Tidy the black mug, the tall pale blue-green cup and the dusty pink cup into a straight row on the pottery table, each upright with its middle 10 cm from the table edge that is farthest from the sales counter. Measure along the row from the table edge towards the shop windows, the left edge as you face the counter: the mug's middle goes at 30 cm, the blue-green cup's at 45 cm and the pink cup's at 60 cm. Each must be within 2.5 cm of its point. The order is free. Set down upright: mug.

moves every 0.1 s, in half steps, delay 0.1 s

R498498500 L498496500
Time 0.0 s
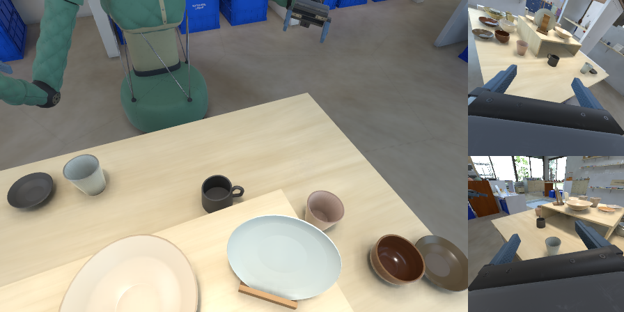C552 R364596380593508464467479408110e306688480 L560603453471523407405485526110e586642619

L497500494
L497504482
R498498502 L497512460502496498500
L499522435504494497500
L497530413506492497500
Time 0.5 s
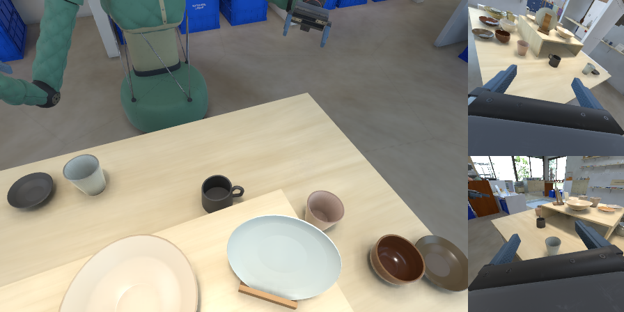C552 R364596380593508464467479408110e306688480 L559606445473524407404486524110e585645610

L498534403508490497500
L497534401508488497500
L498536397509486494500
L499534399509486494500
L498536397509486494500
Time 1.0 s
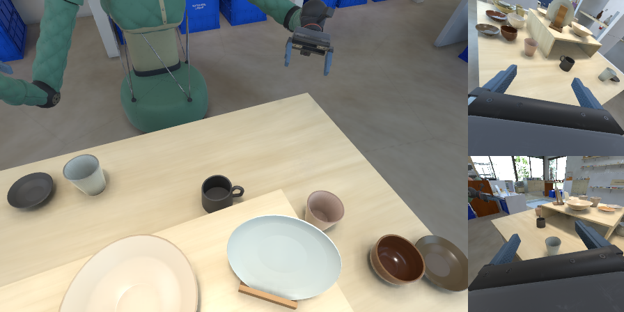C552 R364596380593508464467479408110e306688480 L560616419483532407402488513110e580653582

L498538397509484494500
L499536399511484494500
L499536401511484494500
L501536400511484494500
L501538398509482494500
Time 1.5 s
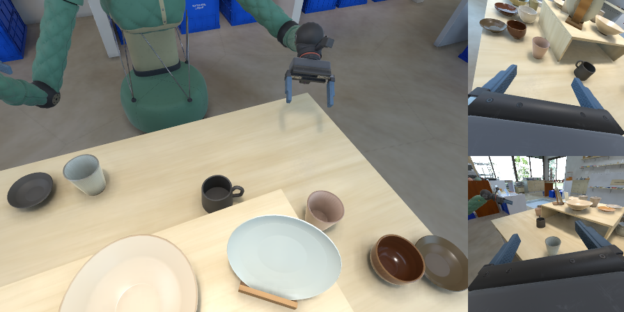C552 R363596380593508464467479408110e306688480 L559627391497541409400492500110e570657555

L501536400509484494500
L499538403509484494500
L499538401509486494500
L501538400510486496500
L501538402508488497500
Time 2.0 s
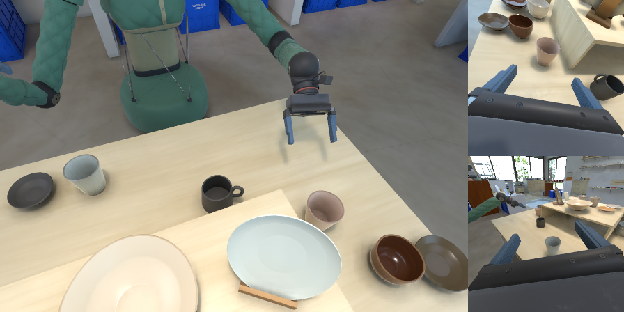C552 R363597380593508464467479408110e306688481 L560637364510549413401497486110e558655530

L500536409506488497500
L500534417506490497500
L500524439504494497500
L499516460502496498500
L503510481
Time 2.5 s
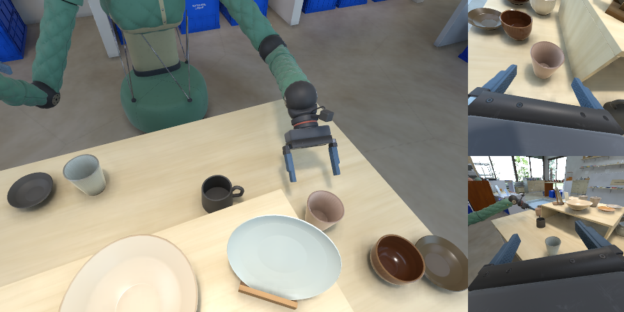C552 R363597380593507464467479408110e306688480 L559645345517552417402500480110e547649513

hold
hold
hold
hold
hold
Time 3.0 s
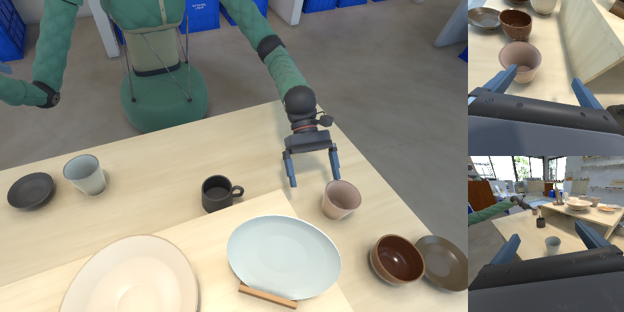C552 R363597380593507464466479408110e306688481 L559646344518552417402500479110e546649512

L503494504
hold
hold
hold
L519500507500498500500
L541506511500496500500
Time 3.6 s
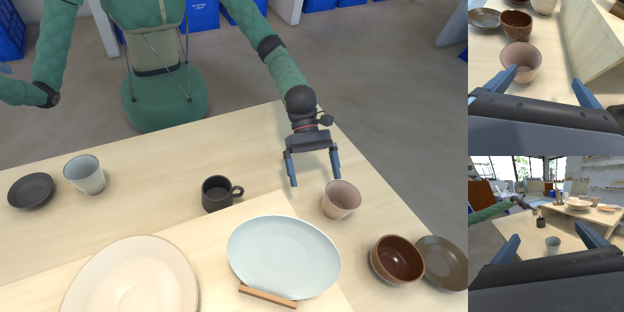C552 R363597380593507464467479408110e306688480 L561645345518552417402500479110e547649513

L563520503500494500500
L571532488500492500500
L559536467
L539536457
L521530456
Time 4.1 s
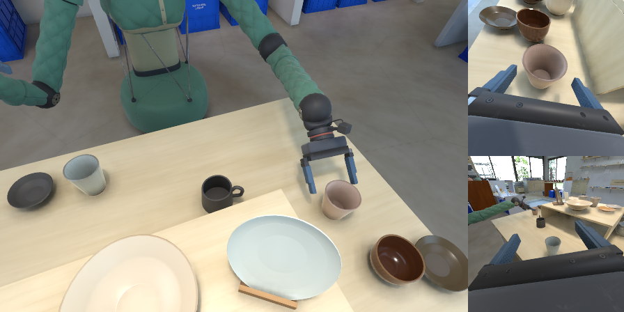C552 R363597380593508464466479408110e306688481 L575654339522553418403500475110e546645508

L514522465500498500500
L506512475
L504506487
L501502496
hold
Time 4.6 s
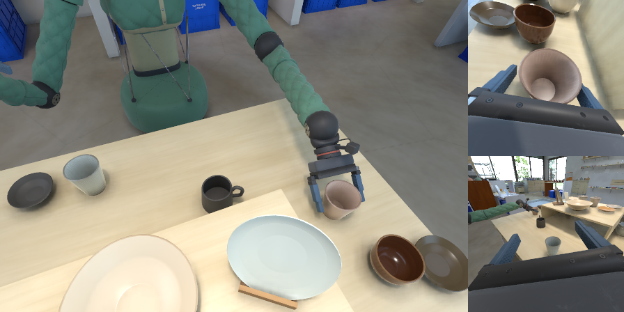C552 R363597380593507464467479408110e306688480 L578658333522553418403500474110e542641502

hold
L500496502500500500460
L500496502500500500460
L500496502500500500460
L501496504500500500460
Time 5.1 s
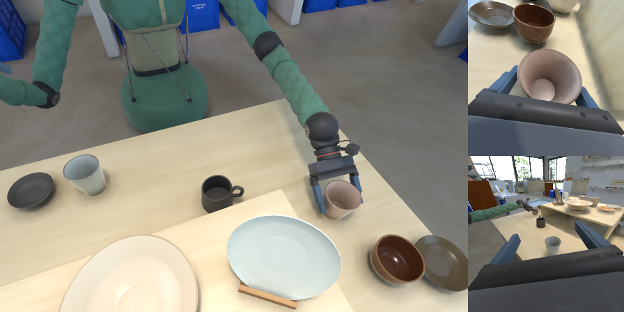C552 R363597380593507464467479408110e306688481 L577658333522553418403501474085e542641502

L501498504498500500490
L500498502498500500490
L500496502500500500490
L500490502
L500480502
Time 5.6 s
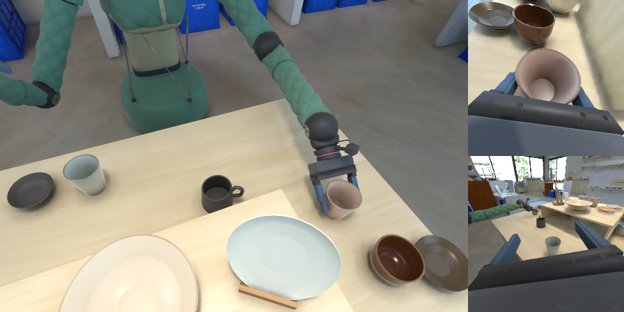C552 R363597380593508464467479408110e306688480 L578658333522553418403501474085e542641502

L500462502
L500450502
L499452504
L499464504
hold
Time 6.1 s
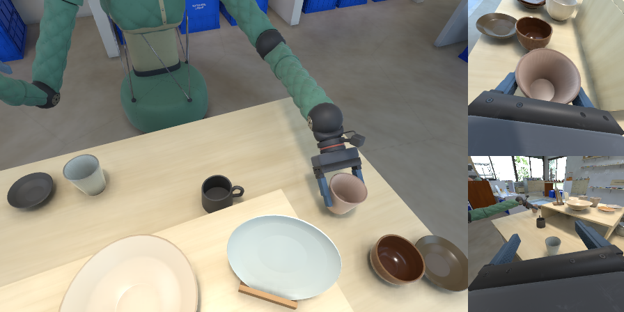C552 R363596380593507464467479408110e306688481 L578649333522553418403501474085e544638502

L500490502
hold
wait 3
L498496502
hold
hold
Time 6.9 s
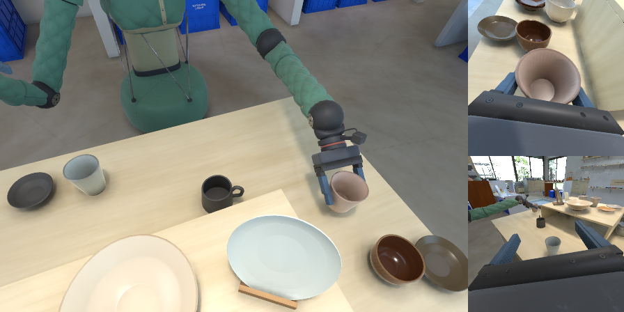C552 R363597380593507464467479408110e306688481 L577648333522553418403501474085e544637502

hold
L490494512
L477494522
L454494538500502500500
L436492552500504500500
L417494559500506502500e501558540
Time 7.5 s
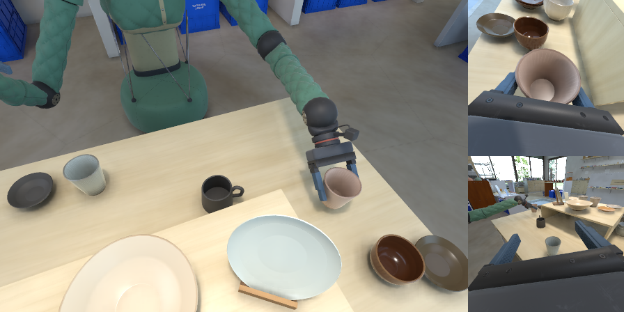C552 R363597380593507464467479408110e306688481 L569647340522553418403501475085e546645509

L406494557498508502500
L400496556498508500500
L400494554500508500500
L393496553500510500500
L395496551500510500500
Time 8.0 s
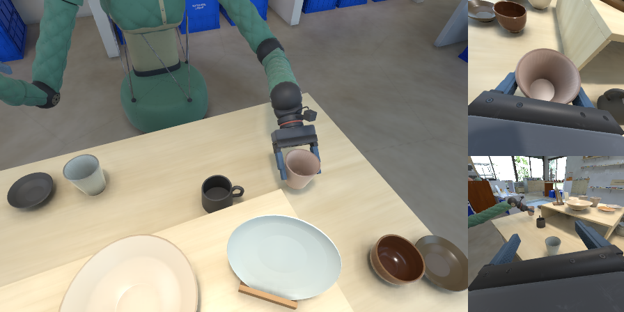C552 R363596380593507464467479408110e306688480 L546647353516553417402500481085e546658519

L395498549500510500500
L394496547500510502500
L392498545500510502500
L392496543500510500500
L390498543500510500500
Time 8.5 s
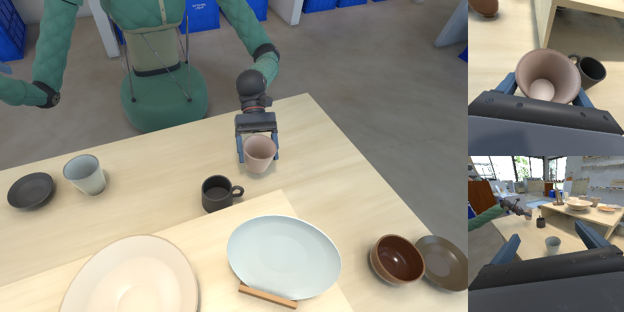C552 R363597380593507464467479408110e306688480 L515647366509553415400500490085e543666524

L390496543500512500500
L392498543500512500500
L391498541500510500500
L389498539498508500500
L391498537500508500500
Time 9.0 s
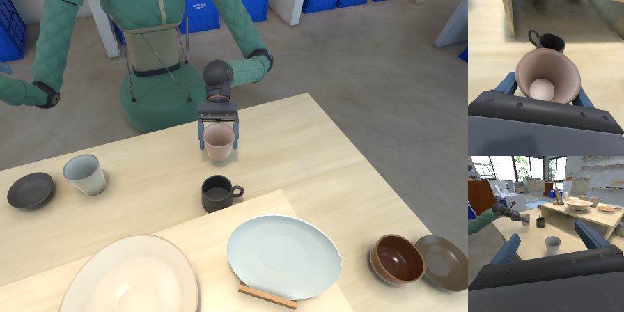C552 R363597380593507464467479408110e306688480 L487647376501552415400501499085e535673525

L391500537500508502500
L390498533500508502500e481500483
L399502526500508500500e516466475
L408506520500506500500e538438463
L425518513500504500500e544428462
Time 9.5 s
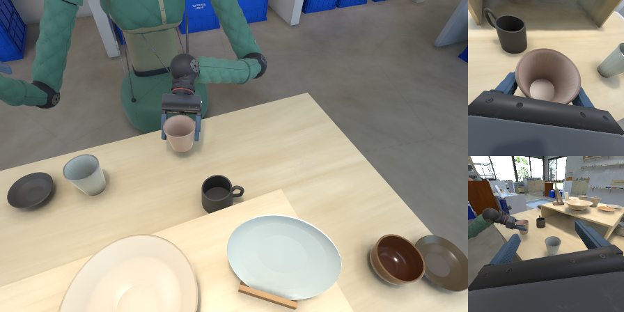C552 R363596380593507464467479408110e306687480 L460649383496552415400500505085e534670520

L442526506500504500500e545426464
L468530501e542430471
L486532500e539438479
L498524500e530454487
L504516501500500500525e519470491
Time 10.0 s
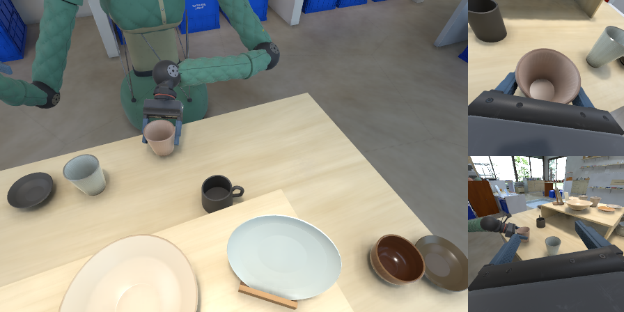C552 R363597380593507464467479408110e306687480 L451657384495552415400500506085e544654514

Le507486495
hold
hold
hold
hold
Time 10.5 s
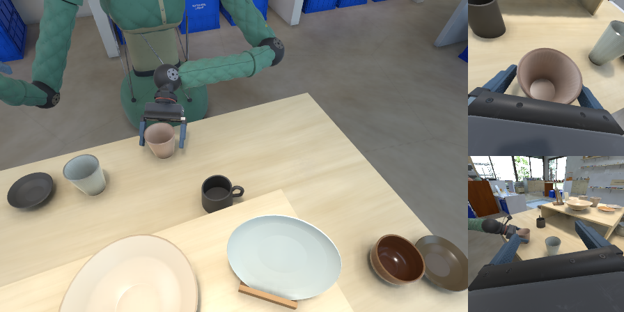C552 R363597380593507464467479408110e306688480 L451658384495552415400500506110e546652513

L500484502
L498468502
L496438501
L489418498500502500500e497462470
L463412488500506500500e482456452
L435424479502508500500e461460440
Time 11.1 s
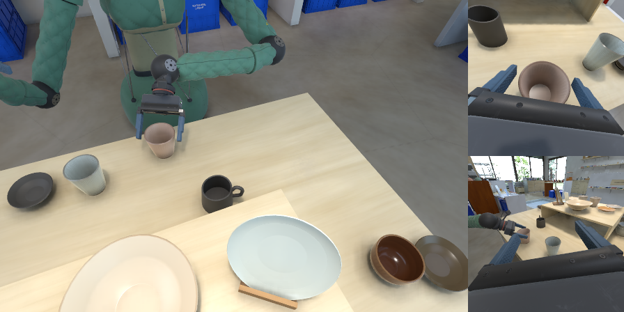C552 R363596380593507464467479408110e306687480 L449646383494553415400500507110e545644507

L412452471504510499500e440474435
L403470466502512500500e431480439
L397490465502514502500e425490444
L397500465502514502500e424492448
L405514470502512500500
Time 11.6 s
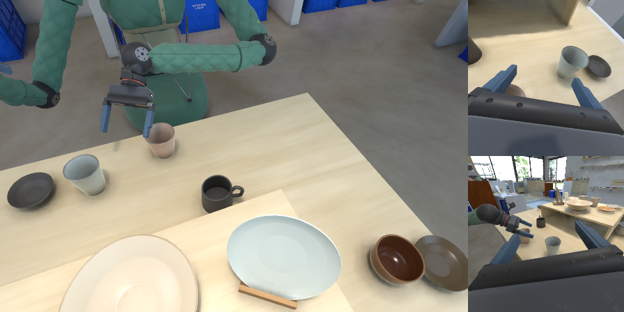C552 R364597380593507464467479408110e306688480 L425637374485555418402500518110e528639492

L425518474500508500500
L451520484500504500500
L468516491
L487506498500502500500
hold
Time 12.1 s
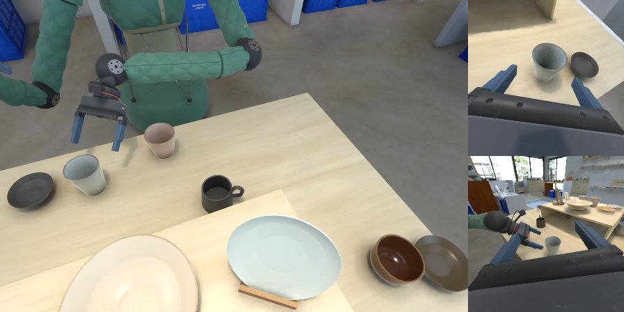C552 R363597380593507464467479408110e306687480 L410642369481556419403500523110e518640487

hold
L498504488
L495514472
L491528457
L489534449
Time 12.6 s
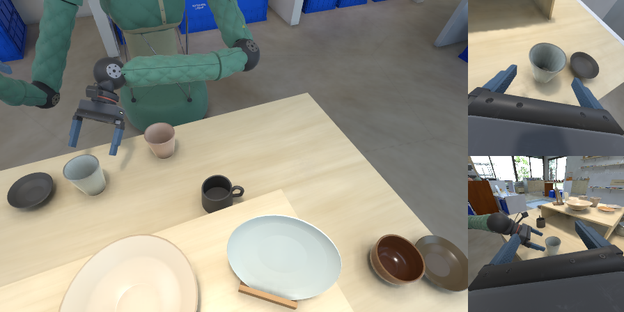C552 R363597380593507464467479408110e306687480 L409645365481556419403500524110e515640486

L487534449
L488530453
L491524461
L493518471
L497510480
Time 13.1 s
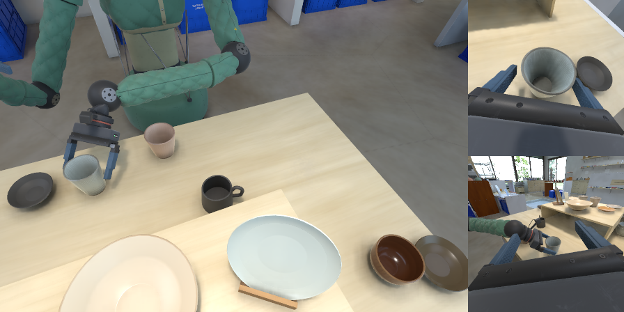C552 R363597380593507464467479408110e306687480 L406654352481556419403500523110e507641483

L496506489
hold
hold
L500496502500500500460
L500496502500500500460
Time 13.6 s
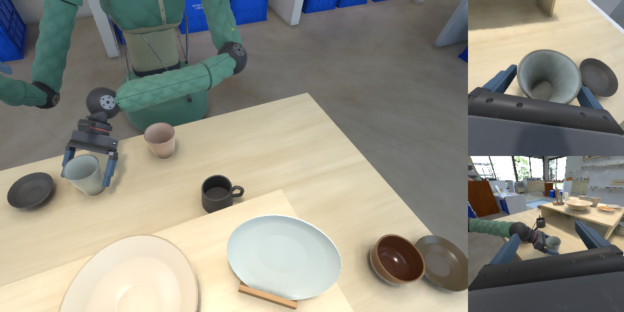C552 R363596380593507464467479408110e306687480 L406655350481556419403500523110e505641482

L500496502500500500460
L502496502500500500460
L502496502500500500460
L502496502498500500490
L500494502498500500490
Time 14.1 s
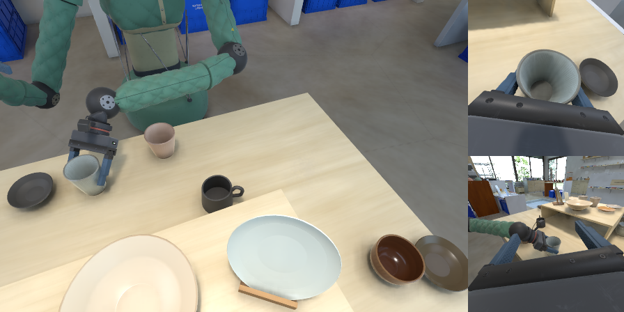C552 R363597380593507464467479408110e306687480 L406655350480556419403500524083e505641482

L500488502500500500490
L500478502
L500464502e498480490
L500454502
L500452502
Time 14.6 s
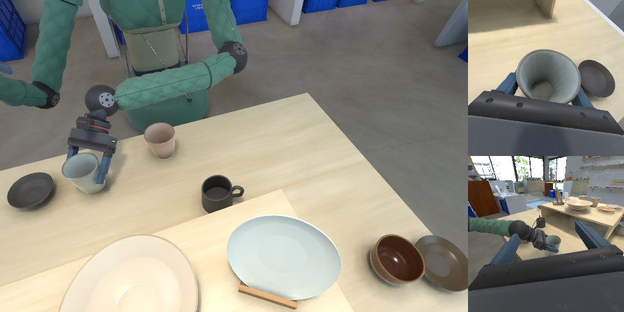C552 R363597380593507464467479408110e306687480 L406651350481556419403500523083e506637481

L500462502
L500478502
L500488502
hold
hold
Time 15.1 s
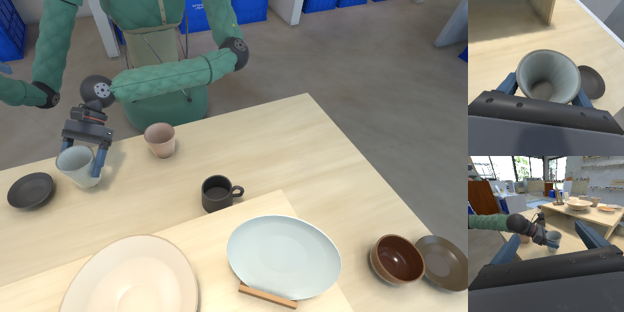C552 R363597380593507464467479408110e306687480 L406645350481556419403500524083e506635480

hold
L514490498
L529486491500498500500
L556478484
L576474481500498500500
L596470481498496500500
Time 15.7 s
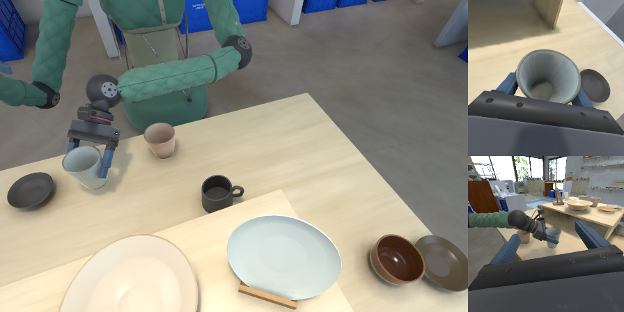C552 R363597380593507464467479408110e306687480 L416642346482556419403500522083e512633481

L606472490498494500500
L614474501500494500500e563488524
L614478513500494500500e568490529
L610482526500494500500e569498537
L608486536500492500500e570504543
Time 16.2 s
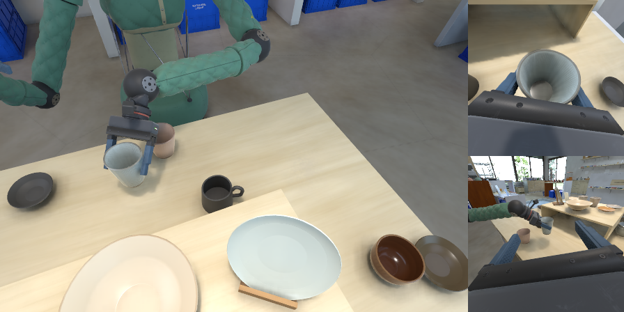C552 R363596380593507464467479408110e306687480 L447637348486556418401500516083e530631489

L605490547500492500500
L601494556500492500500
L592500563500494500500
L587504570500494500500
L582508577500492500500e569516571
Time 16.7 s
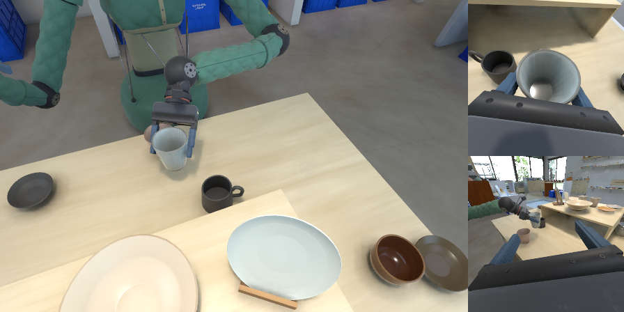C552 R363596380593507464467479408110e306688480 L472637364492555417401500510083e550634505

L575512584500492500500e565516574
L563518593500494500500e560520577
L551522595500494500500e554522578
L535530595
L521532586500496500500
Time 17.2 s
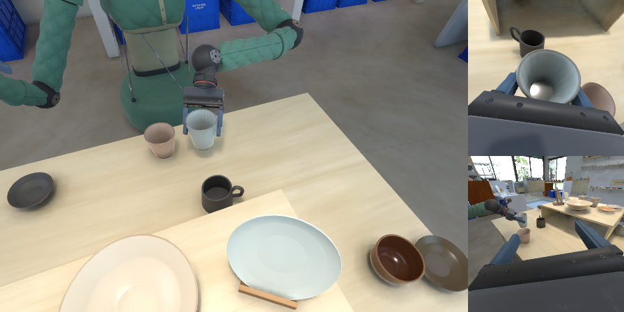C552 R363596380593507464467479408110e306688480 L485642386496555417400501505083e566638526

L508538570
L503540554
L502542536
L501536520
L499526508e495512505
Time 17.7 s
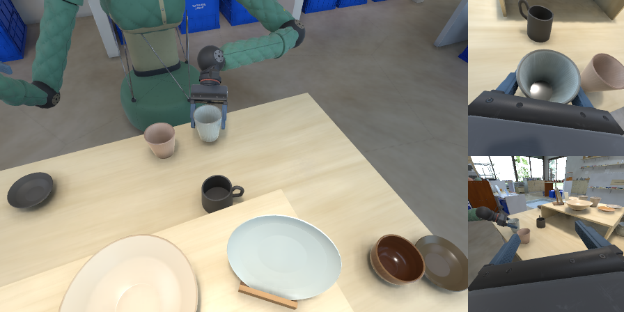C552 R363596380593507464467479408110e306688480 L486653398497555417400500504083e569644537

L500516502500498500527e496506501
hold
hold
hold
hold
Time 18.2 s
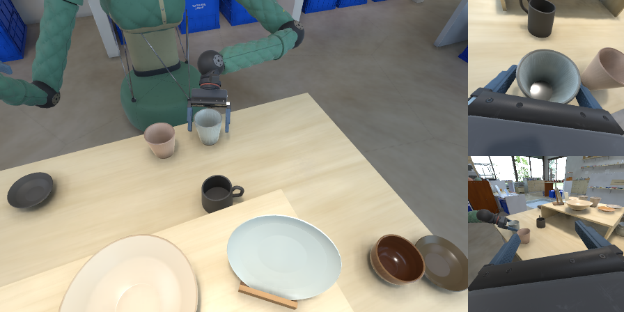C552 R363597380593507464467479408110e306687481 L486655398498556417400501503110e569645537

L500498502
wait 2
L500486502
L500470500
L499448492
L499436480
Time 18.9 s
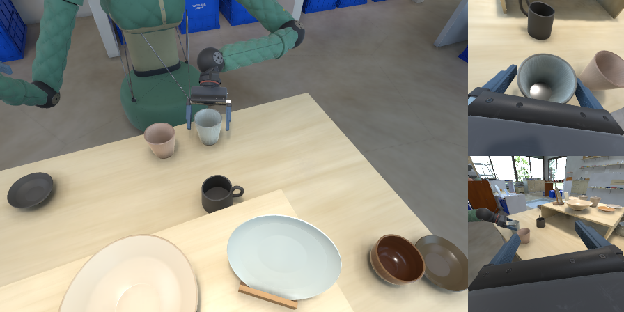C552 R363597380593507464467479408110e306687481 L486650397498556417400500503110e569643535

L498438454500490500500e476478443
L500456427500480500500e454486423
L500474415500472500500e439498415
R500496502 L502484415500468500500e431502417
L504494418498466500500e428504421
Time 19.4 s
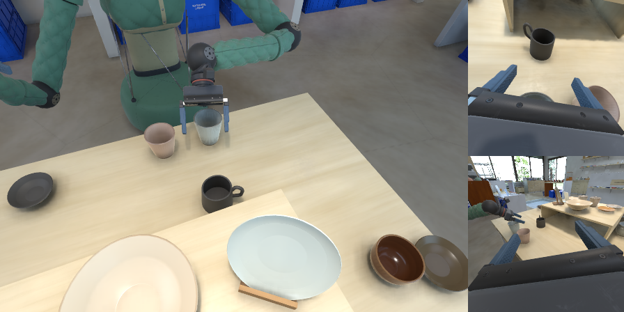C552 R363597380593507464467479408110e306688480 L486641379512556418401500485110e558640518

R501494504 L506496420498466500500e428496425
L507506426500470500500e445472430
L509510434500476500500e462446435
L512510453500484498500e480450457
L509506472498492500500e487468474
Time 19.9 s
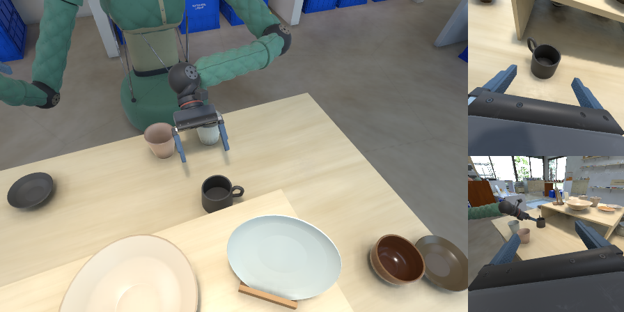C552 R363596380593507464467479408110e306687480 L488643360532556423407501462110e548631502

L506504489498496500500
hold
L500496502500500500500
hold
L502498500
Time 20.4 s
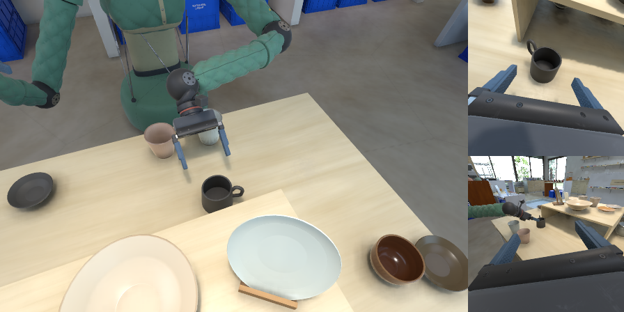C552 R363596380593507464467479408110e306687480 L488644359532556423408500461110e547629501

L506506489e496486490
L512514476e497468484
L520524460e486478480
L522534452e474498478
L522536452
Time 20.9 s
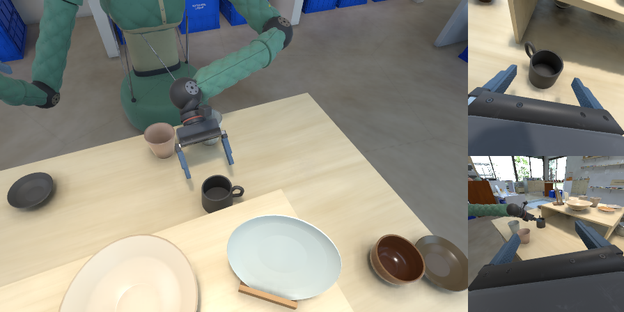C552 R363597380593507464467479408110e306687481 L492650351532556423408500461110e546625497

R500496502 L518532454e472494476
L516524465e479478475
L513516471e480484479
L509510482e481498485
L504508489
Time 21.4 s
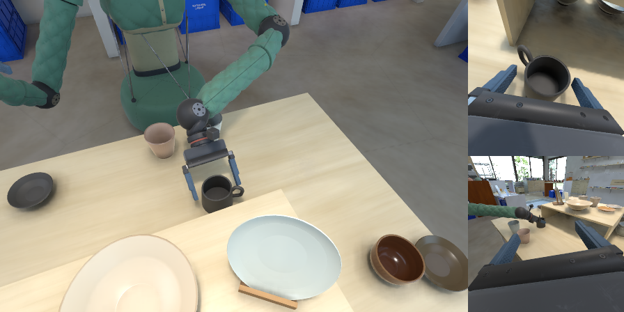C552 R363596380593507464467479408110e306687480 L496657341532556423408500461110e542621493

hold
hold
hold
L502496502500500500460
L502498502500500500460
L500496502500500500460
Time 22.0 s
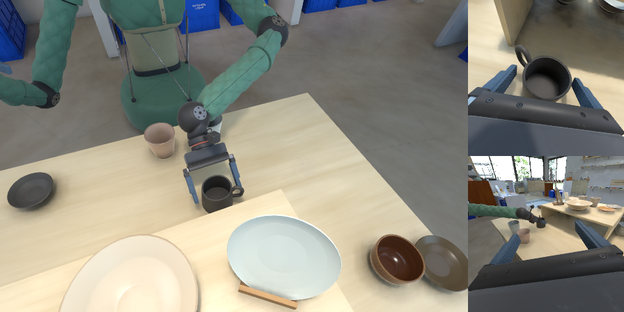C552 R363597380593507464467479408110e306687480 L496657341532556423408500461100e542621493

hold
L500496502500500500460
L500496502500500500490
L500492502500500500490
L500484502500500500490
L500470502
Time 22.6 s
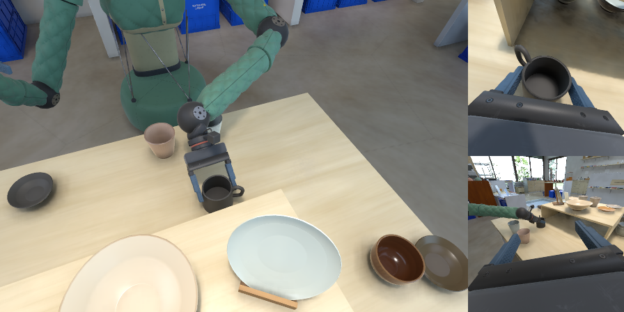C552 R363597380593507464467479408110e306687480 L496656341532556424408500461086e542621493

L500456502
L500450502
L500456502
L500470502
hold
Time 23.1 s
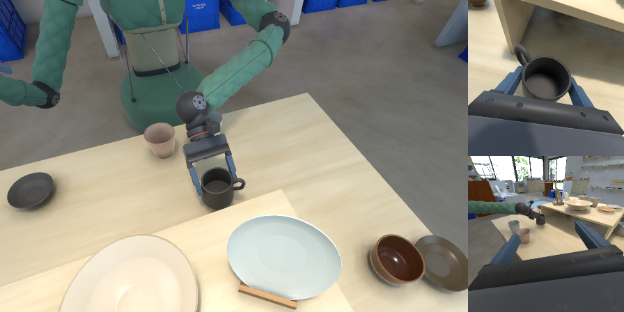C552 R363596380593507464467479408110e306687480 L496647341532556424408500461086e543617492

L500494502498500500500
hold
hold
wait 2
L511494506
L526494512
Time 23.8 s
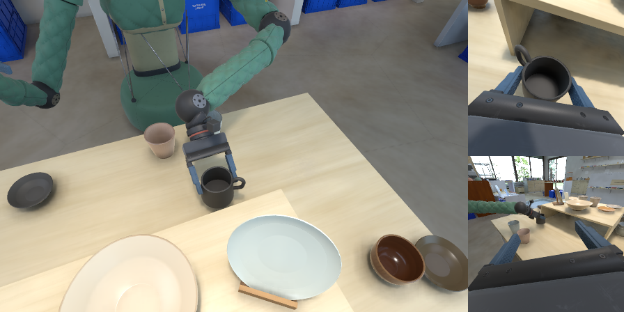C552 R363597380593507464467479408110e306687480 L498647342532555423408500461086e543617493

L552494521500502500500
L572494530e545498535
L586492542500502500500e557496547
L588492552500502500500e562498556
L588494564500504500500e568502567
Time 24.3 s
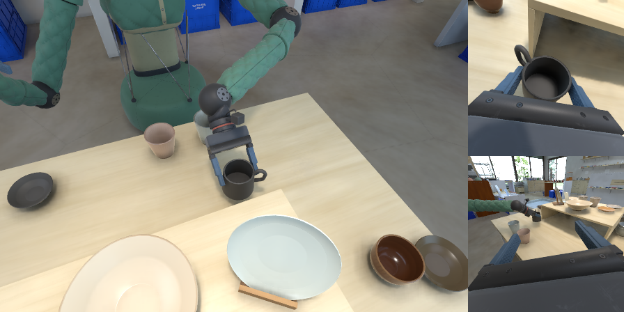C552 R363596380593507464467479408110e306687481 L517646352531556423407500463086e557616504

L580494574e567504572
L565494582500504500500e564504576
L552494590500504500500e560502577
L539496597500504500500e556502580
L528498603500504500500e553504582
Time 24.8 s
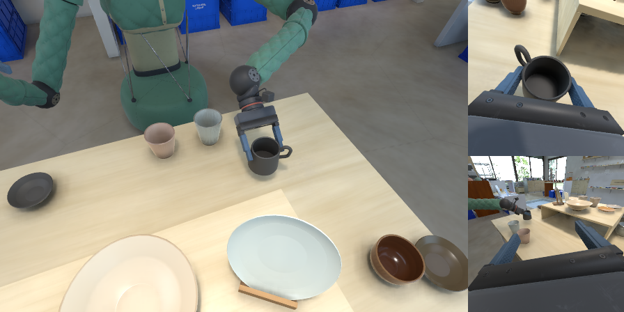C552 R363596380593507464467479408110e306687481 L531646374528556422406500467086e575615526

L514500605500504500500e546504577
L500500606500504500500e539504572
L483502604e532506566
L473504602500504500500e527508562
L463508590e516512544
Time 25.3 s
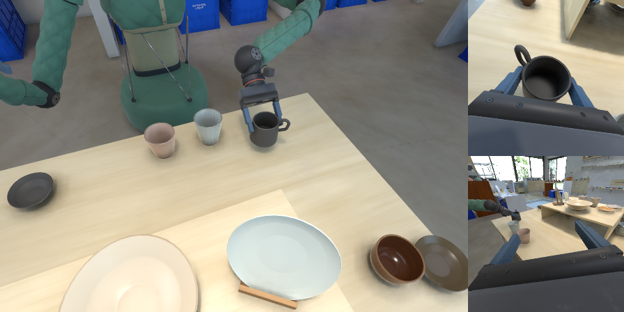C552 R363596380593507464467479408110e306688481 L530647398526556421405500469086e586616546

L457512578e512512534
L458520562500502500500
L463526547
L476530528
L488530514
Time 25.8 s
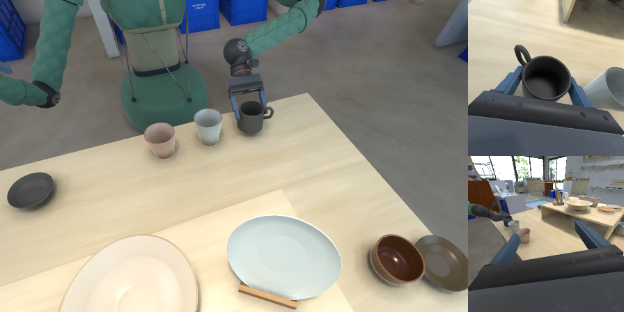C552 R363596380593507464467479408110e306688480 L520654413524556421404500471086e588620553

L495522505
L498514502498500500525
L500506502
L500500502500500500500
hold
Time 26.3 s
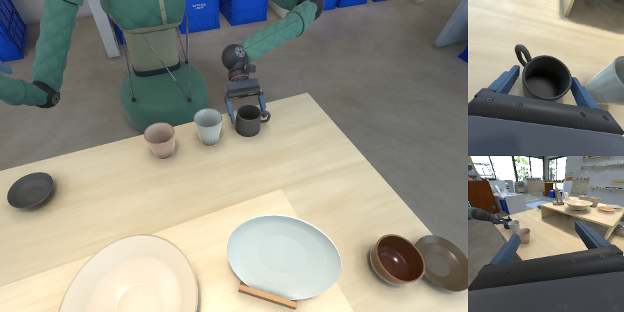C552 R363596380593507464467479408110e306688481 L520657413524556421404500471110e587622554

L500498502
hold
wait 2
L497486509
L495474517e504488501
L491452532e510478508
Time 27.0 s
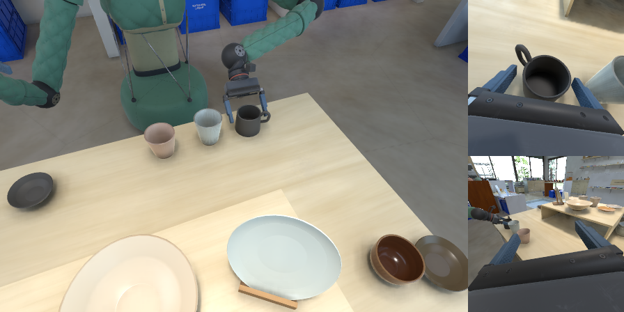C552 R363597380593507464467479408110e306688480 L519655415524556421404500471110e588621554

L488434547e513472514
L484420558e516470520
L483416564e516468522
L482424562e514470520
L483434554e511474514
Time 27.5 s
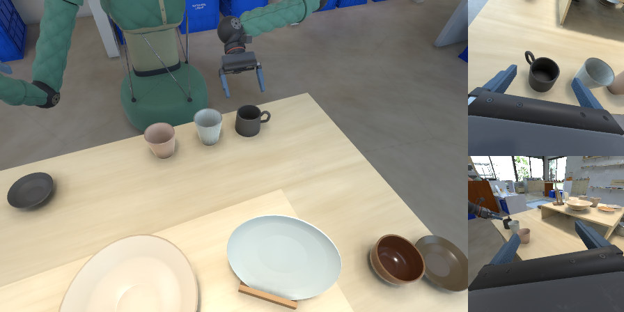C552 R363596380593507464467479408110e306688480 L515635431524556421404500471110e592612560

L488452539e505482507
L492472524e502490502
L498486513
hold
hold
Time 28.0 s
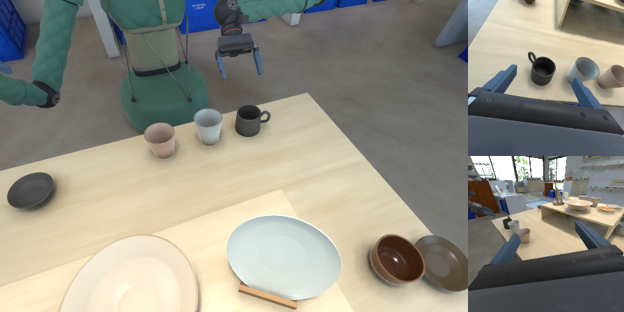C552 R363596380593507464467479408110e306688480 L514630435524556421404500471110e593609562

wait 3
L498498500
hold
hold
L500498502
hold
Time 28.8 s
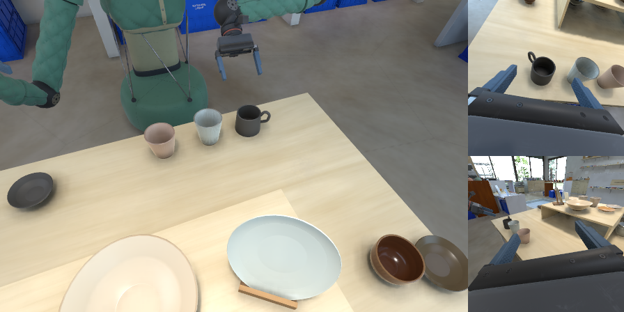C552 R363596380593507464467479408110e306688480 L513630435524556421404500471110e593609562

hold
hold
hold
hold
hold
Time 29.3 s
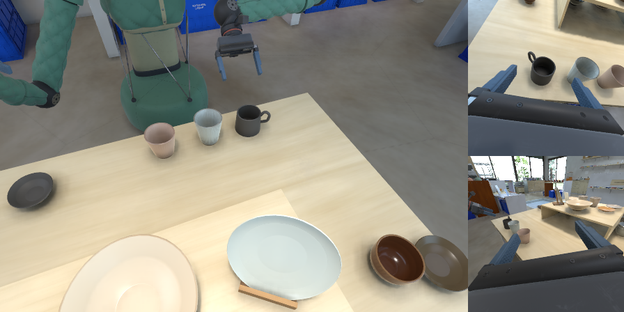C552 R363596380593507464467479408110e306688480 L513630435524556421404500471110e593609562

done
